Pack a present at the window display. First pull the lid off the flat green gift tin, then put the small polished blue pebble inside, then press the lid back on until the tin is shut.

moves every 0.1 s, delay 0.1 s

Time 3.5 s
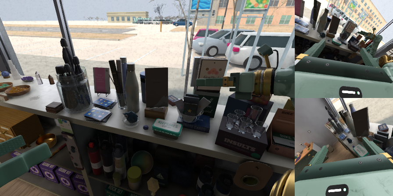C529 R545546355426526563568530567110e607592287 L454547292556511582580466450110e387592210

hold
R496504503499498497500 L501506503501502500500
R490512509498496493500 L502515509502504501500
R483521517497493487500 L503525517504507502500
R477529525496490482500 L504535523506510502500
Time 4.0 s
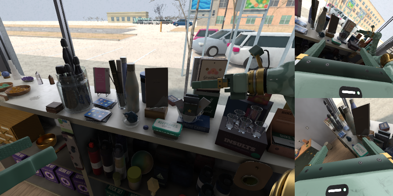C529 R542550358426533559567527569110e608589289 L454552295560509580578469446110e388594209

R472534529495487478500 L504540526506511502500
R471537531494486476500 L504542527506512503500
R471538531494486476500 L504543527507512503500
R472538531495486476500 L505543526507512503500
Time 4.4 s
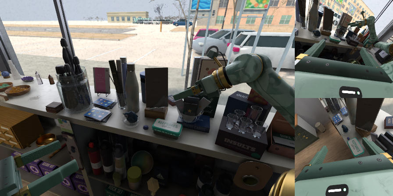C529 R530565371431561540558512581110e611571302 L456569306573505569568477430110e393600208

R475534530496487477500 L506543526507513504500
R479530527496489479500 L507542526508514504500
R483523521497491484500 L509540525508513503500
R487515514498494489500e469472520 L510540525507512503500
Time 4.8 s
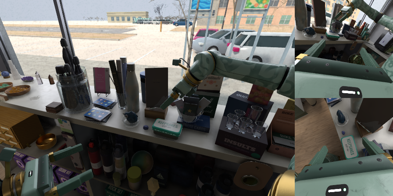C529 R519579383449583523544502590110e601538318 L460588318585501553553488416110e401604218

R493507507499497494500e482489511 L513538525506511503500
L516534524505509503500
L514526520504506503500
L511518514503504502500
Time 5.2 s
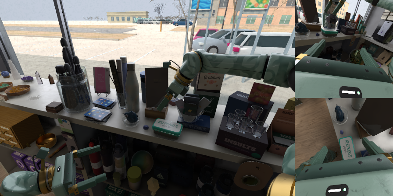C529 R516582386454587520540500592110e592530324 L466603329592499539539497408110e411603233

L506510507502503501500
hold
hold
hold
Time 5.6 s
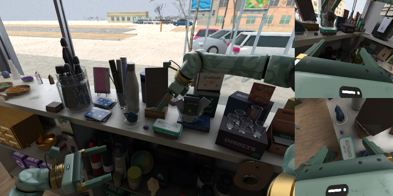C529 R516582386454587520540500591110e593530324 L468607332594499535535500406110e416600240

hold
R500500500
R500502500 L500500500
R501510499
R503521498500499500500
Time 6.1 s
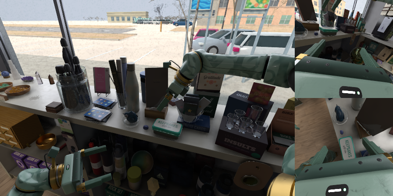C529 R516582386454587520540500591110e592530324 L468607332594500535535500406110e416600240

R504532498
R504539498500499500500
R503539498
R502535498500499500485
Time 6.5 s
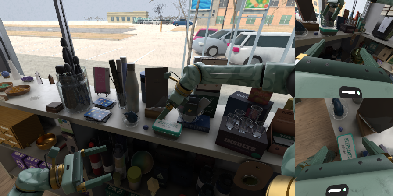C529 R518595386454587519539500592110e593534324 L468607332594500535535500406110e415600240

R501526499
R501516499e496500503
R500507499e498497501
hold
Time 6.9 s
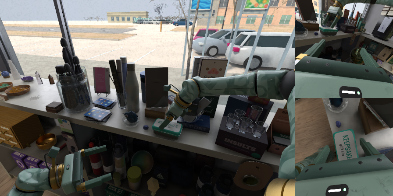C529 R518608385454587519539500592095e591536326 L468607332594500535535500406110e416600240

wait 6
R500499499
hold
hold
R500506501
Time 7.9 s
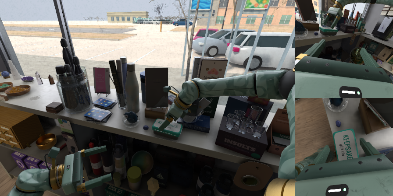C529 R518608385454587519539500592095e591536326 L468607332594500535535500406110e416600240

R500512501501501500497
R500514501e495499503
R500512500500500500500e494497503
R500506500e496498502
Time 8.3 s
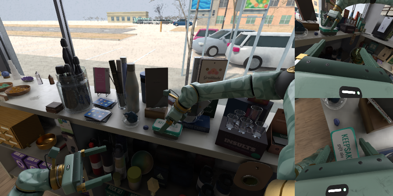C529 R518613386454587520540500592092e590536327 L468607332594500535535500406110e416600240

Re498495500
hold
hold
hold
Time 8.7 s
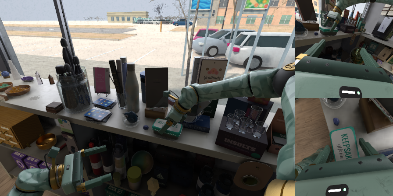C529 R518614386454587520540500592092e588534328 L468607332594500535535500406110e416600240

R500500499500500500460
R500500499500500500460
R500500500500500500460
R501500500500500500490
R501500499500500500490
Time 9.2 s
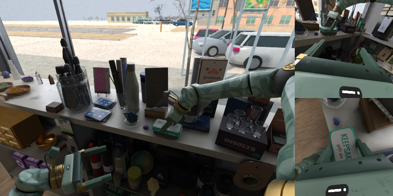C529 R518614386454587520540500592076e588534328 L468607332594500535535500406110e416600240

R500500499500500500490
hold
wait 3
R500491500
R500482500
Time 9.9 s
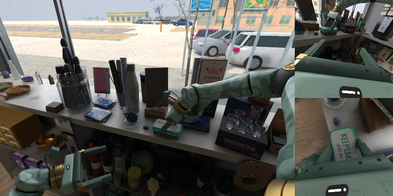C529 R518614386454587520540500592076e588534328 L468607332594500535535500406110e416600240

R500475500
R500472499
R500477499
R500485500
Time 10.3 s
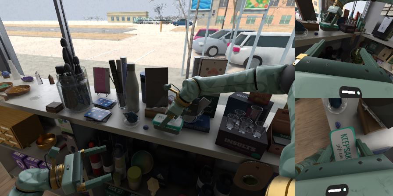C529 R518605386454586520539500592076e590531326 L468607332594500535535500406110e416600240

R500492500
hold
hold
R494499490500496500500
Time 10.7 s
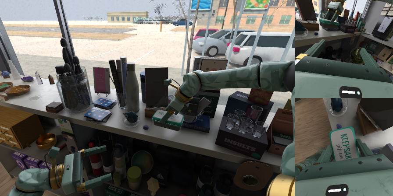C529 R518601386454587520539500592076e591530325 L468607332594500535535500406110e416600240

R486499480500492500500
R480499470500487500500
R475499462500484500500
R473499458500482500500
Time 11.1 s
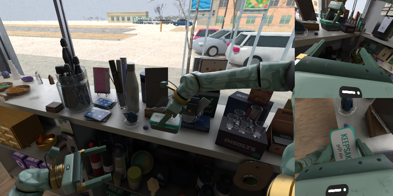C529 R513601378452587514529500596076e591530325 L468607332594500535535500406110e416600240

R473499457499482500500e495499503
R473500456499482500500
R473500457499482500500
R473499459499481501500
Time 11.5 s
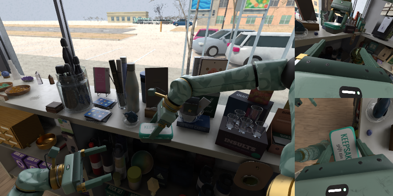C529 R501601360450587501502500600076e588528326 L468607332594500535535500406110e416600240

R474499462499482501500
R473499466500484500500
R473499471500486500500
R478500479499489500500
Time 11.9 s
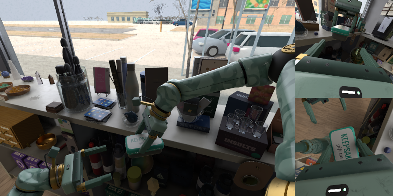C529 R490600343452587488476500597076e580524330 L468607332594500535535500406110e416600240

R483499488499493501500
R491499495500496501500
hold
hold
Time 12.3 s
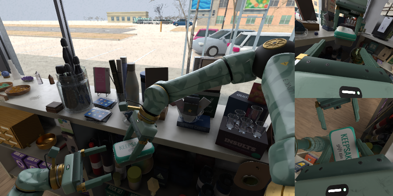C529 R483600337453586482464500593076e573523332 L468607332594500535535500406110e416600240

hold
hold
L511501504
L524501508
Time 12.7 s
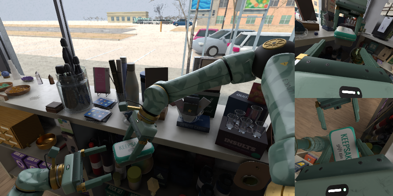C529 R483600337453586482464500593076e572523332 L468607332594500535535500406110e416600240

L535501513
L540501515500499501489
L536500513
L527499510500500500484
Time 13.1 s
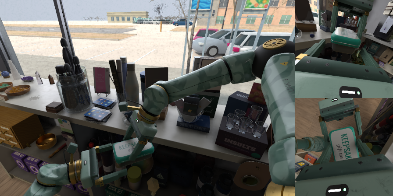C529 R483600337453586482464500593076e572523332 L481607337593500535535500407100e424599246

L519499507
L514500505
L508500503
hold
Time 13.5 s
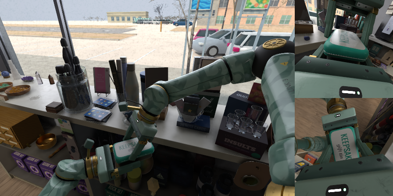C529 R483600337453586482464500593076e572523332 L491608341594500535535500406084e431598250

hold
L500499499500500500460
L500499499500500500460
L500500499500500500460
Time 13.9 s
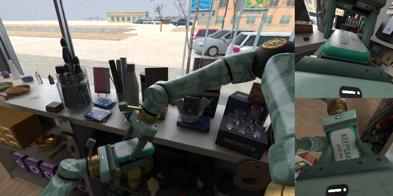C529 R483600337453586482464500593076e572523332 L491607341593500536536500407067e431597250

L500500499500500500490
L500500499500500500490
L500499499500500500490
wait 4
R500494499
R500488499
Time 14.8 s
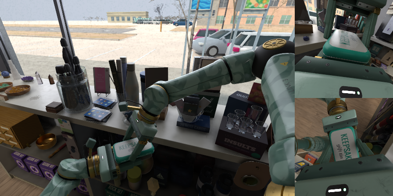C529 R483600337453586482464500593076e572523332 L491607341593500535535500407067e431597250

R499483499
R500483498
R500484499
R501488499
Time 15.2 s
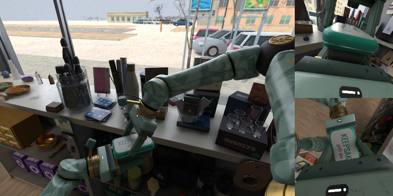C529 R482594337453586482464500593076e574520331 L491607341594500535535500406067e431597250

hold
R500498499
hold
hold
R509499504500503500500
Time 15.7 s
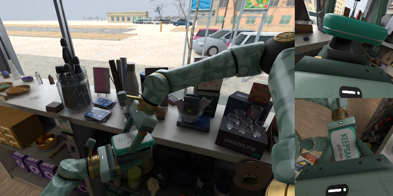C529 R483591337453586482464500593076e574519330 L491607341593500535535500407067e431597250

R518500511500507500500
R524504520500512500500e523511494
R526509528500515500500
R525513534500516500500
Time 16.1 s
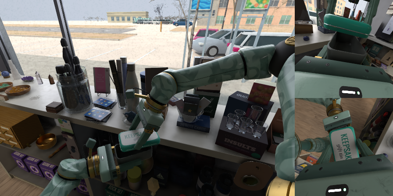C529 R489592342451586487474500597076e581522328 L491608341593500535535500407067e431597250

R523515537500517499500
R523515538500517499500
R524515539501517499500
R525517539501517499500
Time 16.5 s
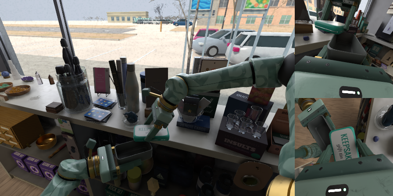C529 R499598358449586498499501600076e587527326 L491608341593501536536500407067e431597250

R526520538501517498500
R524517538501517499500
R523517537501517499500
R519520531501514500500
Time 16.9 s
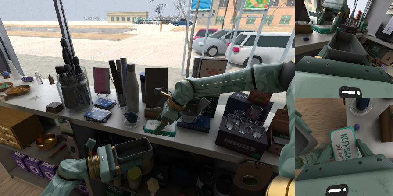C529 R510606375451587511524501597076e588531327 L491608341593500535535500407067e431597250

R514524523501510500500
R508525512
R502522504
R500516500
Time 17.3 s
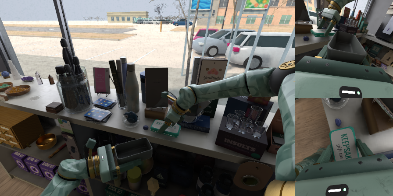C529 R516616385454587519539501592076e586534329 L491608341593500536536500407067e431597250

R499510499500501500500
hold
R500501499500500500516
hold
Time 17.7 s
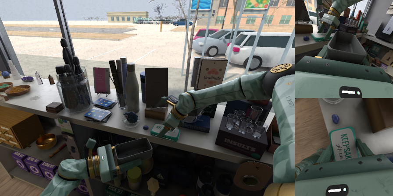C529 R516621386454587519540501592076e584536330 L491608341593500535535500407067e431597250

hold
hold
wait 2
R500489500
R497479501
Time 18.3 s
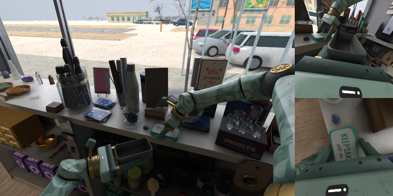C529 R516621385454587519539501592092e584536330 L491608341593500535535500407067e431597250

R482478506501502501500
R466483511502505502500
R458489513502505503500 L499500500
R459495512502505503460
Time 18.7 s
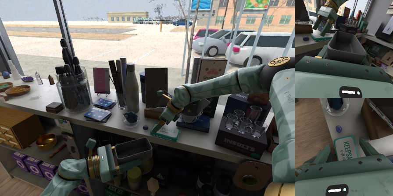C529 R509613388453586522543500590092e579531332 L491608341593500536536500407067e431597250

R470498508502504502460
R482499504501502501460
R492499501501501501482
hold
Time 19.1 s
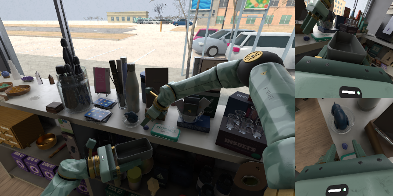C529 R496612392453584526548500588052e568530336 L492608341593500535535500407067e432597250

R500499500
hold
hold
hold
R501503499500497500500
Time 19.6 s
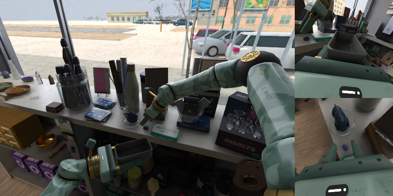C529 R495612392452584526548500588045e568530336 L491608341593500535535500407067e431597250

R501506498500494500500
R501508499500493500500
R501510499500493500500e499509502
R501512499500495500500e496506502
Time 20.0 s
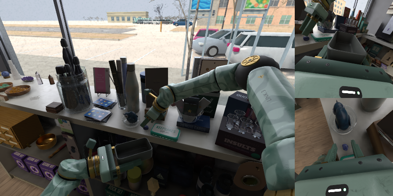C529 R495615392451584523542500591045e568533336 L491608341593500535535500407067e431597250

R500512498500497500497e491499502
R500512498e489497502
R500509500e490498502
R501506500e494499501
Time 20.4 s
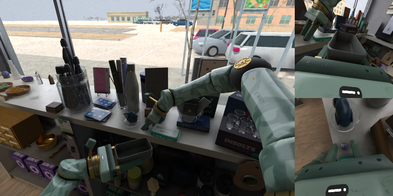C529 R495620392449584520537500593042e565533337 L491608341593500535535500407067e431597250

hold
hold
hold
R500499499500500500460
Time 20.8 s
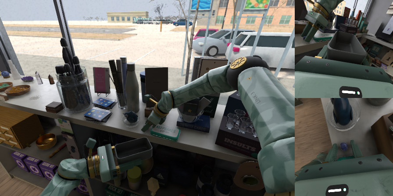C529 R496621392449584520537500593042e564533338 L491607341594500535535500406067e431597250

R500499499500500500460
R500500499500500500460
R500500500
hold
hold
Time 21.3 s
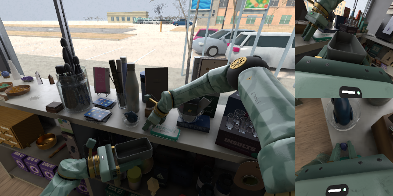C529 R495621392449584520537500593023e564533338 L491607341593500535535500407067e431597250

R500491499
R500482499
R500474499
R500472499
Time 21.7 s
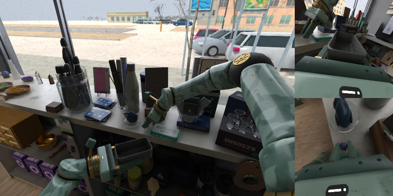C529 R496616392449584520537500593023e564531337 L491607341594500535535500406067e431597250

R500477500
R500485500
R500492500
hold
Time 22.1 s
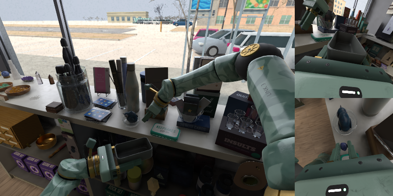C529 R496608392449584520537500593023e566525335 L491607341594500535535500406067e431597250

hold
R498496492500504500500
R497492484500508499500
R495488474499512499500
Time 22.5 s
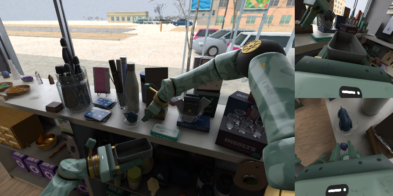C529 R495607389450584522541500591023e565523334 L491608341594500535535500406067e431597250

R494485469498514499500
R496487473499513499500
R498490479499510499500e479471485
R498492481498509499500e491482489
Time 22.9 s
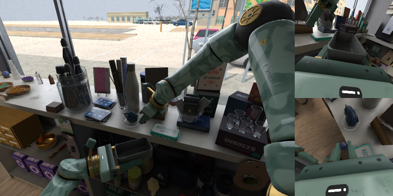C529 R493602379457585530557501582023e557506328 L492607341594500535535500406067e431597250

R498493480498509499500e501489492
R497491477499511499500e505491492
R496488474499513500500e505490491
R495487470499515500500e505491492
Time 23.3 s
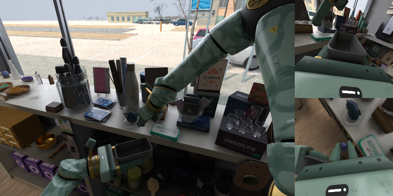C529 R492598369463587534569501573023e555499323 L491608341594500535535500406067e431597250

R494486467499516499500e506493494
R494488465499517499500e505497496
R495492464498516499500e501500499
R496496465498516499500e497503503
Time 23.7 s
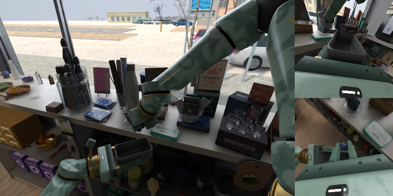C529 R490593354473588540584501554023e557496320 L491608341594500535535500406067e431597250

R497501468498516499500e492507508
R497511476498512499500e490515514
R497523487e491524520
R498528496e495529521
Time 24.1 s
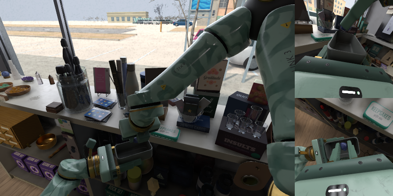C529 R489596343483589542593500537023e554499324 L492608341593500535535500407067e431597250

R499525500500500500500e498528518
R500519501e500523513
R500513500e501516509
R500507499e501510505
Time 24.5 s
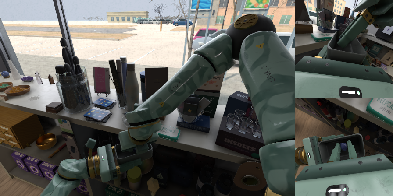C529 R489606342484589542593500536023e553511331 L491608341593500535535500407067e431597250

R500503499
R500500500500500500514
hold
hold
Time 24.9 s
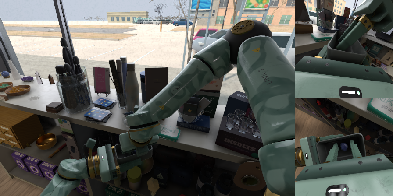C529 R488607343484589542593500536037e553513333 L491608341593500535535500407067e431597250

R500500499
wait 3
R501488498
R502475499
R506468506500497501500
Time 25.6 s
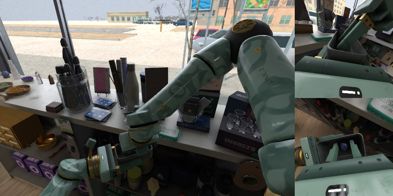C529 R489605342484589542593500536037e554512332 L492608341593500535535500407067e431597250

R511468517500492501500
R517482534501486502500
R522499547501482502503
R527513551501479501500
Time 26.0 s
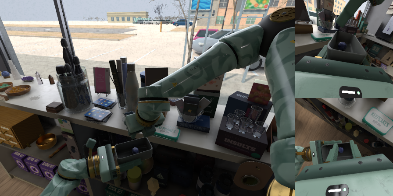C529 R493593351477588540588502547037e569510328 L491607341593500535535500407067e431597251

R529520548502477500526
R530526542502476499500e529532499
R531529538502475499540
R530528534502477500540
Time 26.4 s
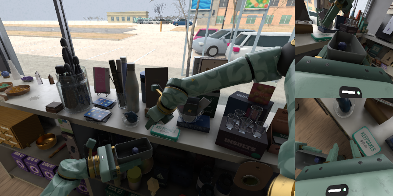C529 R504601371463587531568502574037e584522327 L491608341593500536536500407067e431597250

R526525529502480500529
R519518520502485499500
R511511512501490499500
R505505505501495500500
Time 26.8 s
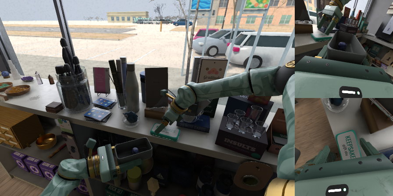C529 R515612384455587521543501590096e588533327 L491608341593500536536500407067e431597250

hold
hold
hold
hold
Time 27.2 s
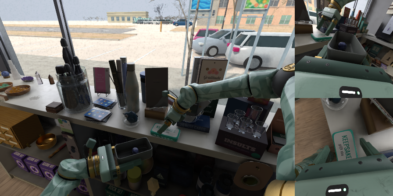C529 R517613386454586520539500592096e588535328 L491608341593500535535500407067e431597250

R499508499
R499516499500500499496e492501505
R499518499e490500506
R500515499500500500500e492501505
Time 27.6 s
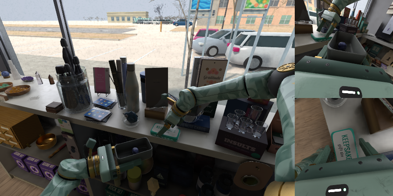C529 R516618386454587520539500592092e586535329 L491608341593500536536500407067e431597250

R500508499e494498503
Re497497501
R500499500
hold
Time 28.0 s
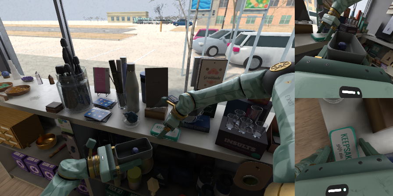C529 R516621385454587520539500592092e584535331 L491608341593500535535500407067e431597250

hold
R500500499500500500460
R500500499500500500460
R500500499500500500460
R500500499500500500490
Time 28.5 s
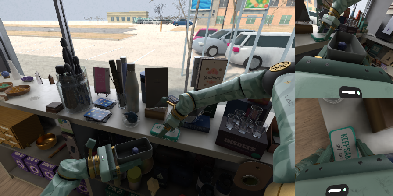C529 R516621385454587520539500592076e584535331 L491608341593500535535500407067e431597250

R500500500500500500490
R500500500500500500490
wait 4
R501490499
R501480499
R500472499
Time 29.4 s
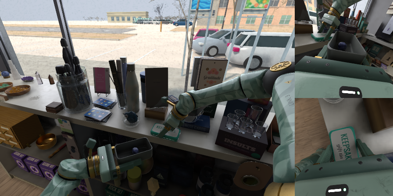C529 R516620385454587520539500592076e584534330 L491608341593500535535500407067e431597250

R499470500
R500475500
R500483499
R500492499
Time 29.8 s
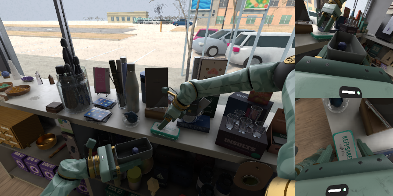C529 R516608386454587520539500592077e587530328 L491608341594500535535500406067e431597250

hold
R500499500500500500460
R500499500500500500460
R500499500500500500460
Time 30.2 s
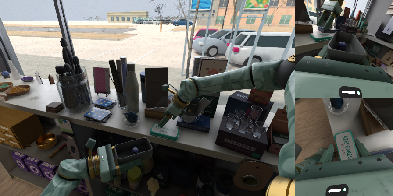C529 R516606385454587519539500592065e587529327 L491608341593500535535500407067e431597250

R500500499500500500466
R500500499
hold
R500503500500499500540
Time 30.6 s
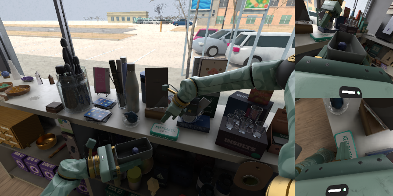C529 R516607385454587519539500592000e587529327 L491608341593500535535500407067e431597250

R499511500500497500540
R498516500500496500540
R498515500500497500540
R498510499501498500540
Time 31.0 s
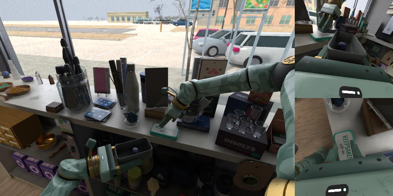C529 R516611386453587518536500593040e586531329 L491608341593500536536500407067e431597250

R499504499501499500528
hold
hold
hold
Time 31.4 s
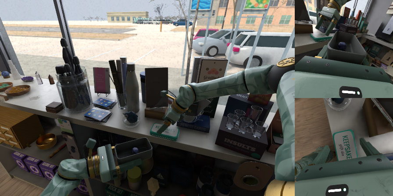C529 R515614386453587517534500594096e585532329 L491608341593500535535500407067e431597250

R500505500
R500511499
R500514499
R500513499500500500496
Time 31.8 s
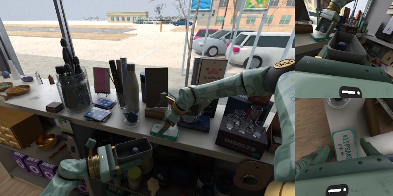C529 R515617385453587517534500594096e584533330 L491608341593500535535500407067e431597250

R500511500
R500509499
R500505499e496499502
Re496495501
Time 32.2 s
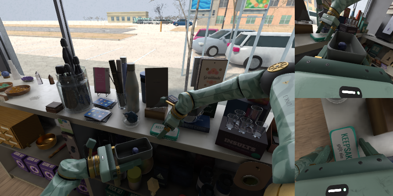C529 R515622385453587517534500594092e583535331 L491608341593500535535500407067e431597250

hold
hold
hold
R500499499500500500460
R500499499500500500460
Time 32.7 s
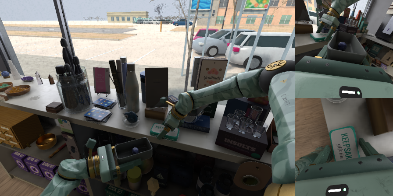C529 R515622386453587517534500594092e582534331 L491608341593500535535500407067e431597250

R500500500500500500460
R500500500500500500490
R500500499500500500490
R501500499500500500490
hold
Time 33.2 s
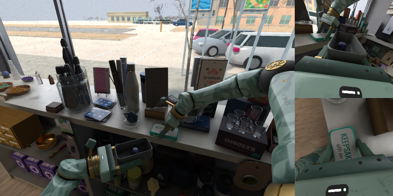C529 R515622386453587518534500594076e582534331 L491608341593500535535500407067e431597250

hold
hold
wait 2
R499490500
R500480500
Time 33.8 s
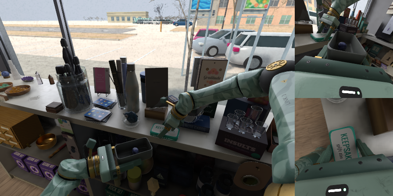C529 R516621385453587517534500594076e582534331 L491608341593500535535500407067e431597250

R500472499
R500470499
R500475499
R500483499
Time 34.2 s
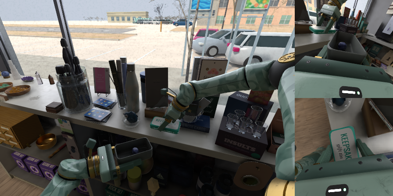C529 R516610386453587518534499594076e584529329 L491608341594500535535500406067e431597250

R500492500
hold
hold
R500499499
R499498498
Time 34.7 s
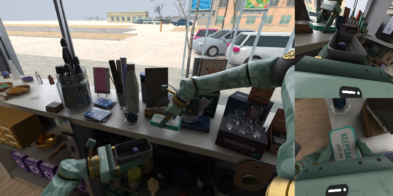C529 R516607386453587517534500594076e585527328 L491608341593500535535500407067e431597250

R494494491500497500500
R488489483500492500500
R481482473500487500500
R476478466500484500500
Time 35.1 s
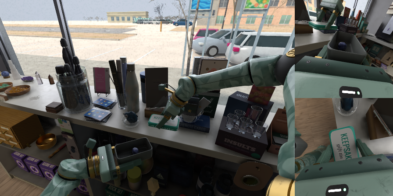C529 R512604380452587514526499596076e585526327 L491608341594500535535500406067e431597250

R474478462500483500500
R474481460499482501500
R473485458499482501500
R473489457499482500500
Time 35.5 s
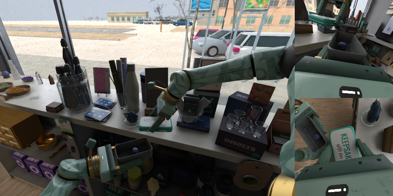C529 R501595364450586501501499600076e585521326 L491608341594500535535500406067e431597250

R473494456500482500500
R472498456500482501500
R475500460499484501500
R479502467499486501500
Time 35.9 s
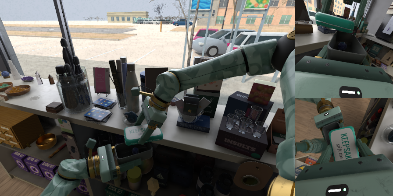C529 R489593345451586488474499597076e579517327 L492608341594500535535500406067e431597250

R483506478500491501500
R488508489500497500500
R494506495
hold
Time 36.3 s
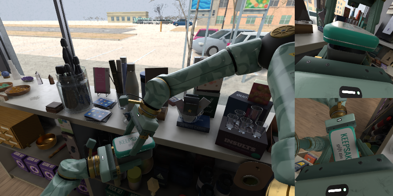C529 R483595337453586483464499593076e572516330 L492608341593500535535500407067e431597250

hold
hold
R500499500
hold
hold
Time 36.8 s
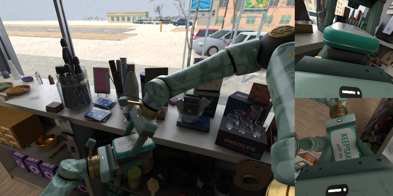C529 R483596337453586483464499593076e572516330 L491608341593500535535500407067e431597250

hold
R500502499
R500505499
R500506499
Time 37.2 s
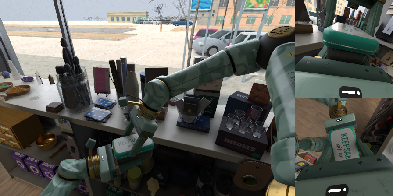C529 R483596337452586483464499593076e571516330 L491608341593500535535500407067e431597250

R500507499
R500508499
R500510500
R501511500
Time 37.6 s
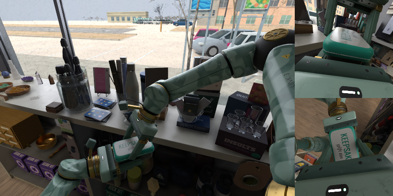C529 R483600337453586483464499593076e570518331 L491608341593500535535500407067e431597250

R500511499
R501511499500500500500
R501512499
R501511499
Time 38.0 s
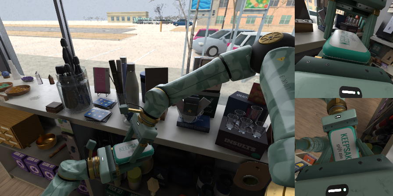C529 R483603337452586482464499593076e570519332 L491609341593501536536500407067e431598250

hold
hold
R501505499
R501501499
R501499499e500501500
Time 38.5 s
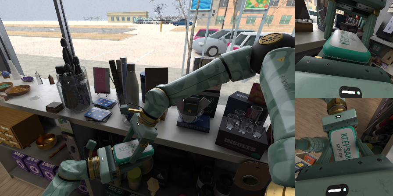C529 R483603337452586482464499593076e570519332 L491609341593501536536500407067e431597250

R500499499e502501500
hold
L500500499500500500540
R500502499
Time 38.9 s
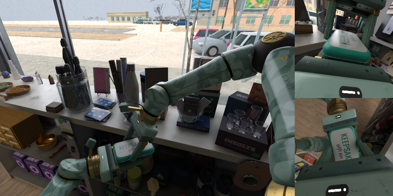C529 R483601337452586482464499593076e571519332 L491607341593500535535500407067e431597250

hold
hold
hold
hold
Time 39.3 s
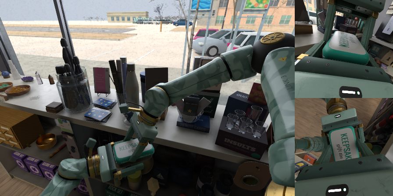C529 R483602337452586482464499593076e570519332 L492607341594500535535500406107e431597250

hold
hold
R510498503 L490500496
R522497508 L479500492
R533496514500501499500 L469500487
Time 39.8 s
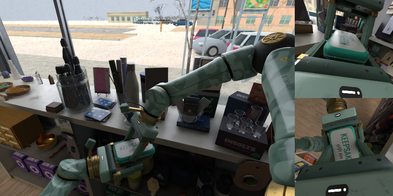C529 R484602338452586482464499593076e572520331 L490608340593500536536500407107e430598249

R537496519500503499500 L462499484
R531498525500508499500 L460499484
R523501530500514499500 L463499485500500500503
R517502532500517500500 L472500489
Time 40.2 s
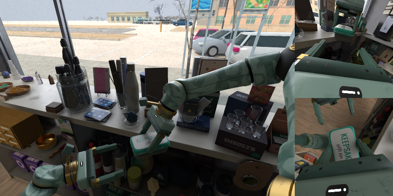C529 R498600346451586485470500595076e585524327 L474608334593500536536500407107e419600243

R516502533500518500500 L482500493
R517502534501518499500 L492499497
R517502534501518499500
R516502533501518500500
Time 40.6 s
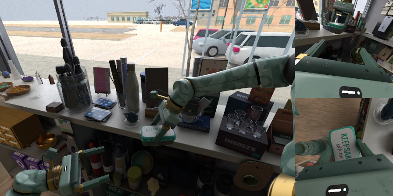C529 R506602361450586498496500600076e589525325 L466608331593500536536500407110e414600239

R516501533500517500500e502504500 L500500499
R516501533500517500500
R516503532501517500500
R515509528501515500500
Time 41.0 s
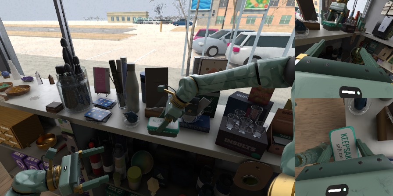C529 R512603375451586511522501598076e589526325 L466608331593500536536500407110e414600239

R512515522501512500500
R506520512500507499500
R502522504
R500517500
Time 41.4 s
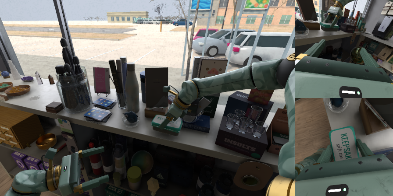C529 R517609385454587519539500592076e586528327 L466608331593500536536500407110e414600239

R500510499
R500504499
R501501499501500500516
hold
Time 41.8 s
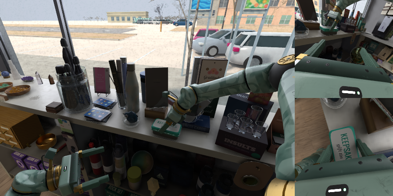C529 R517615386454587520539500592076e585530329 L466608331593500536536500407110e414600239

R500500499
hold
hold
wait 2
R500491500
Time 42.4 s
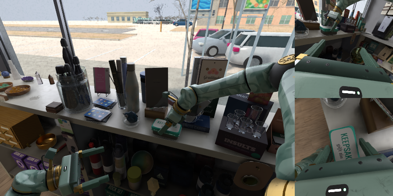C529 R517615385454587520539499592092e585530329 L466608331593500536536500407110e414600239

R500480499
R499469495500501501500
R497463491500503500500
R494463482500507500500
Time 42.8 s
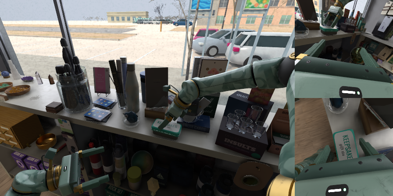C529 R517605384454586521541500591092e587527326 L466608331593500536536500407110e414600239

R491467474499510500500e506473484
R490471472499510500500e503473484
R492476475500508500500e499473485
R494483482500506500500
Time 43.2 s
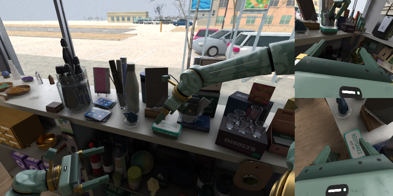C529 R514591374457587526552500585092e589515320 L466608331593500536536500407110e414600240

R496489488500504500500
R498495494
R499498498
hold
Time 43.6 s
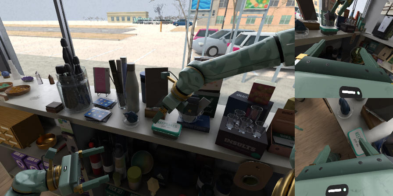C529 R512587370459586529557500582092e588509316 L466608331593500536536500407110e414600240

hold
hold
hold
hold
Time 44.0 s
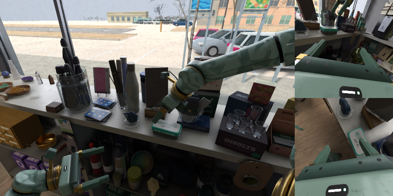C529 R512587369459587528556500583092e588509316 L466608331593500536536500407110e414600239

hold
hold
hold
hold
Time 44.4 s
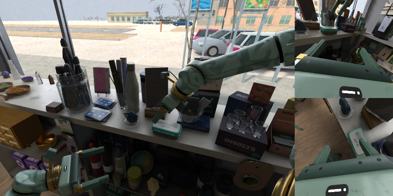C529 R512587369459587528556500583092e588509316 L466608331593500536536500407110e414600239

done
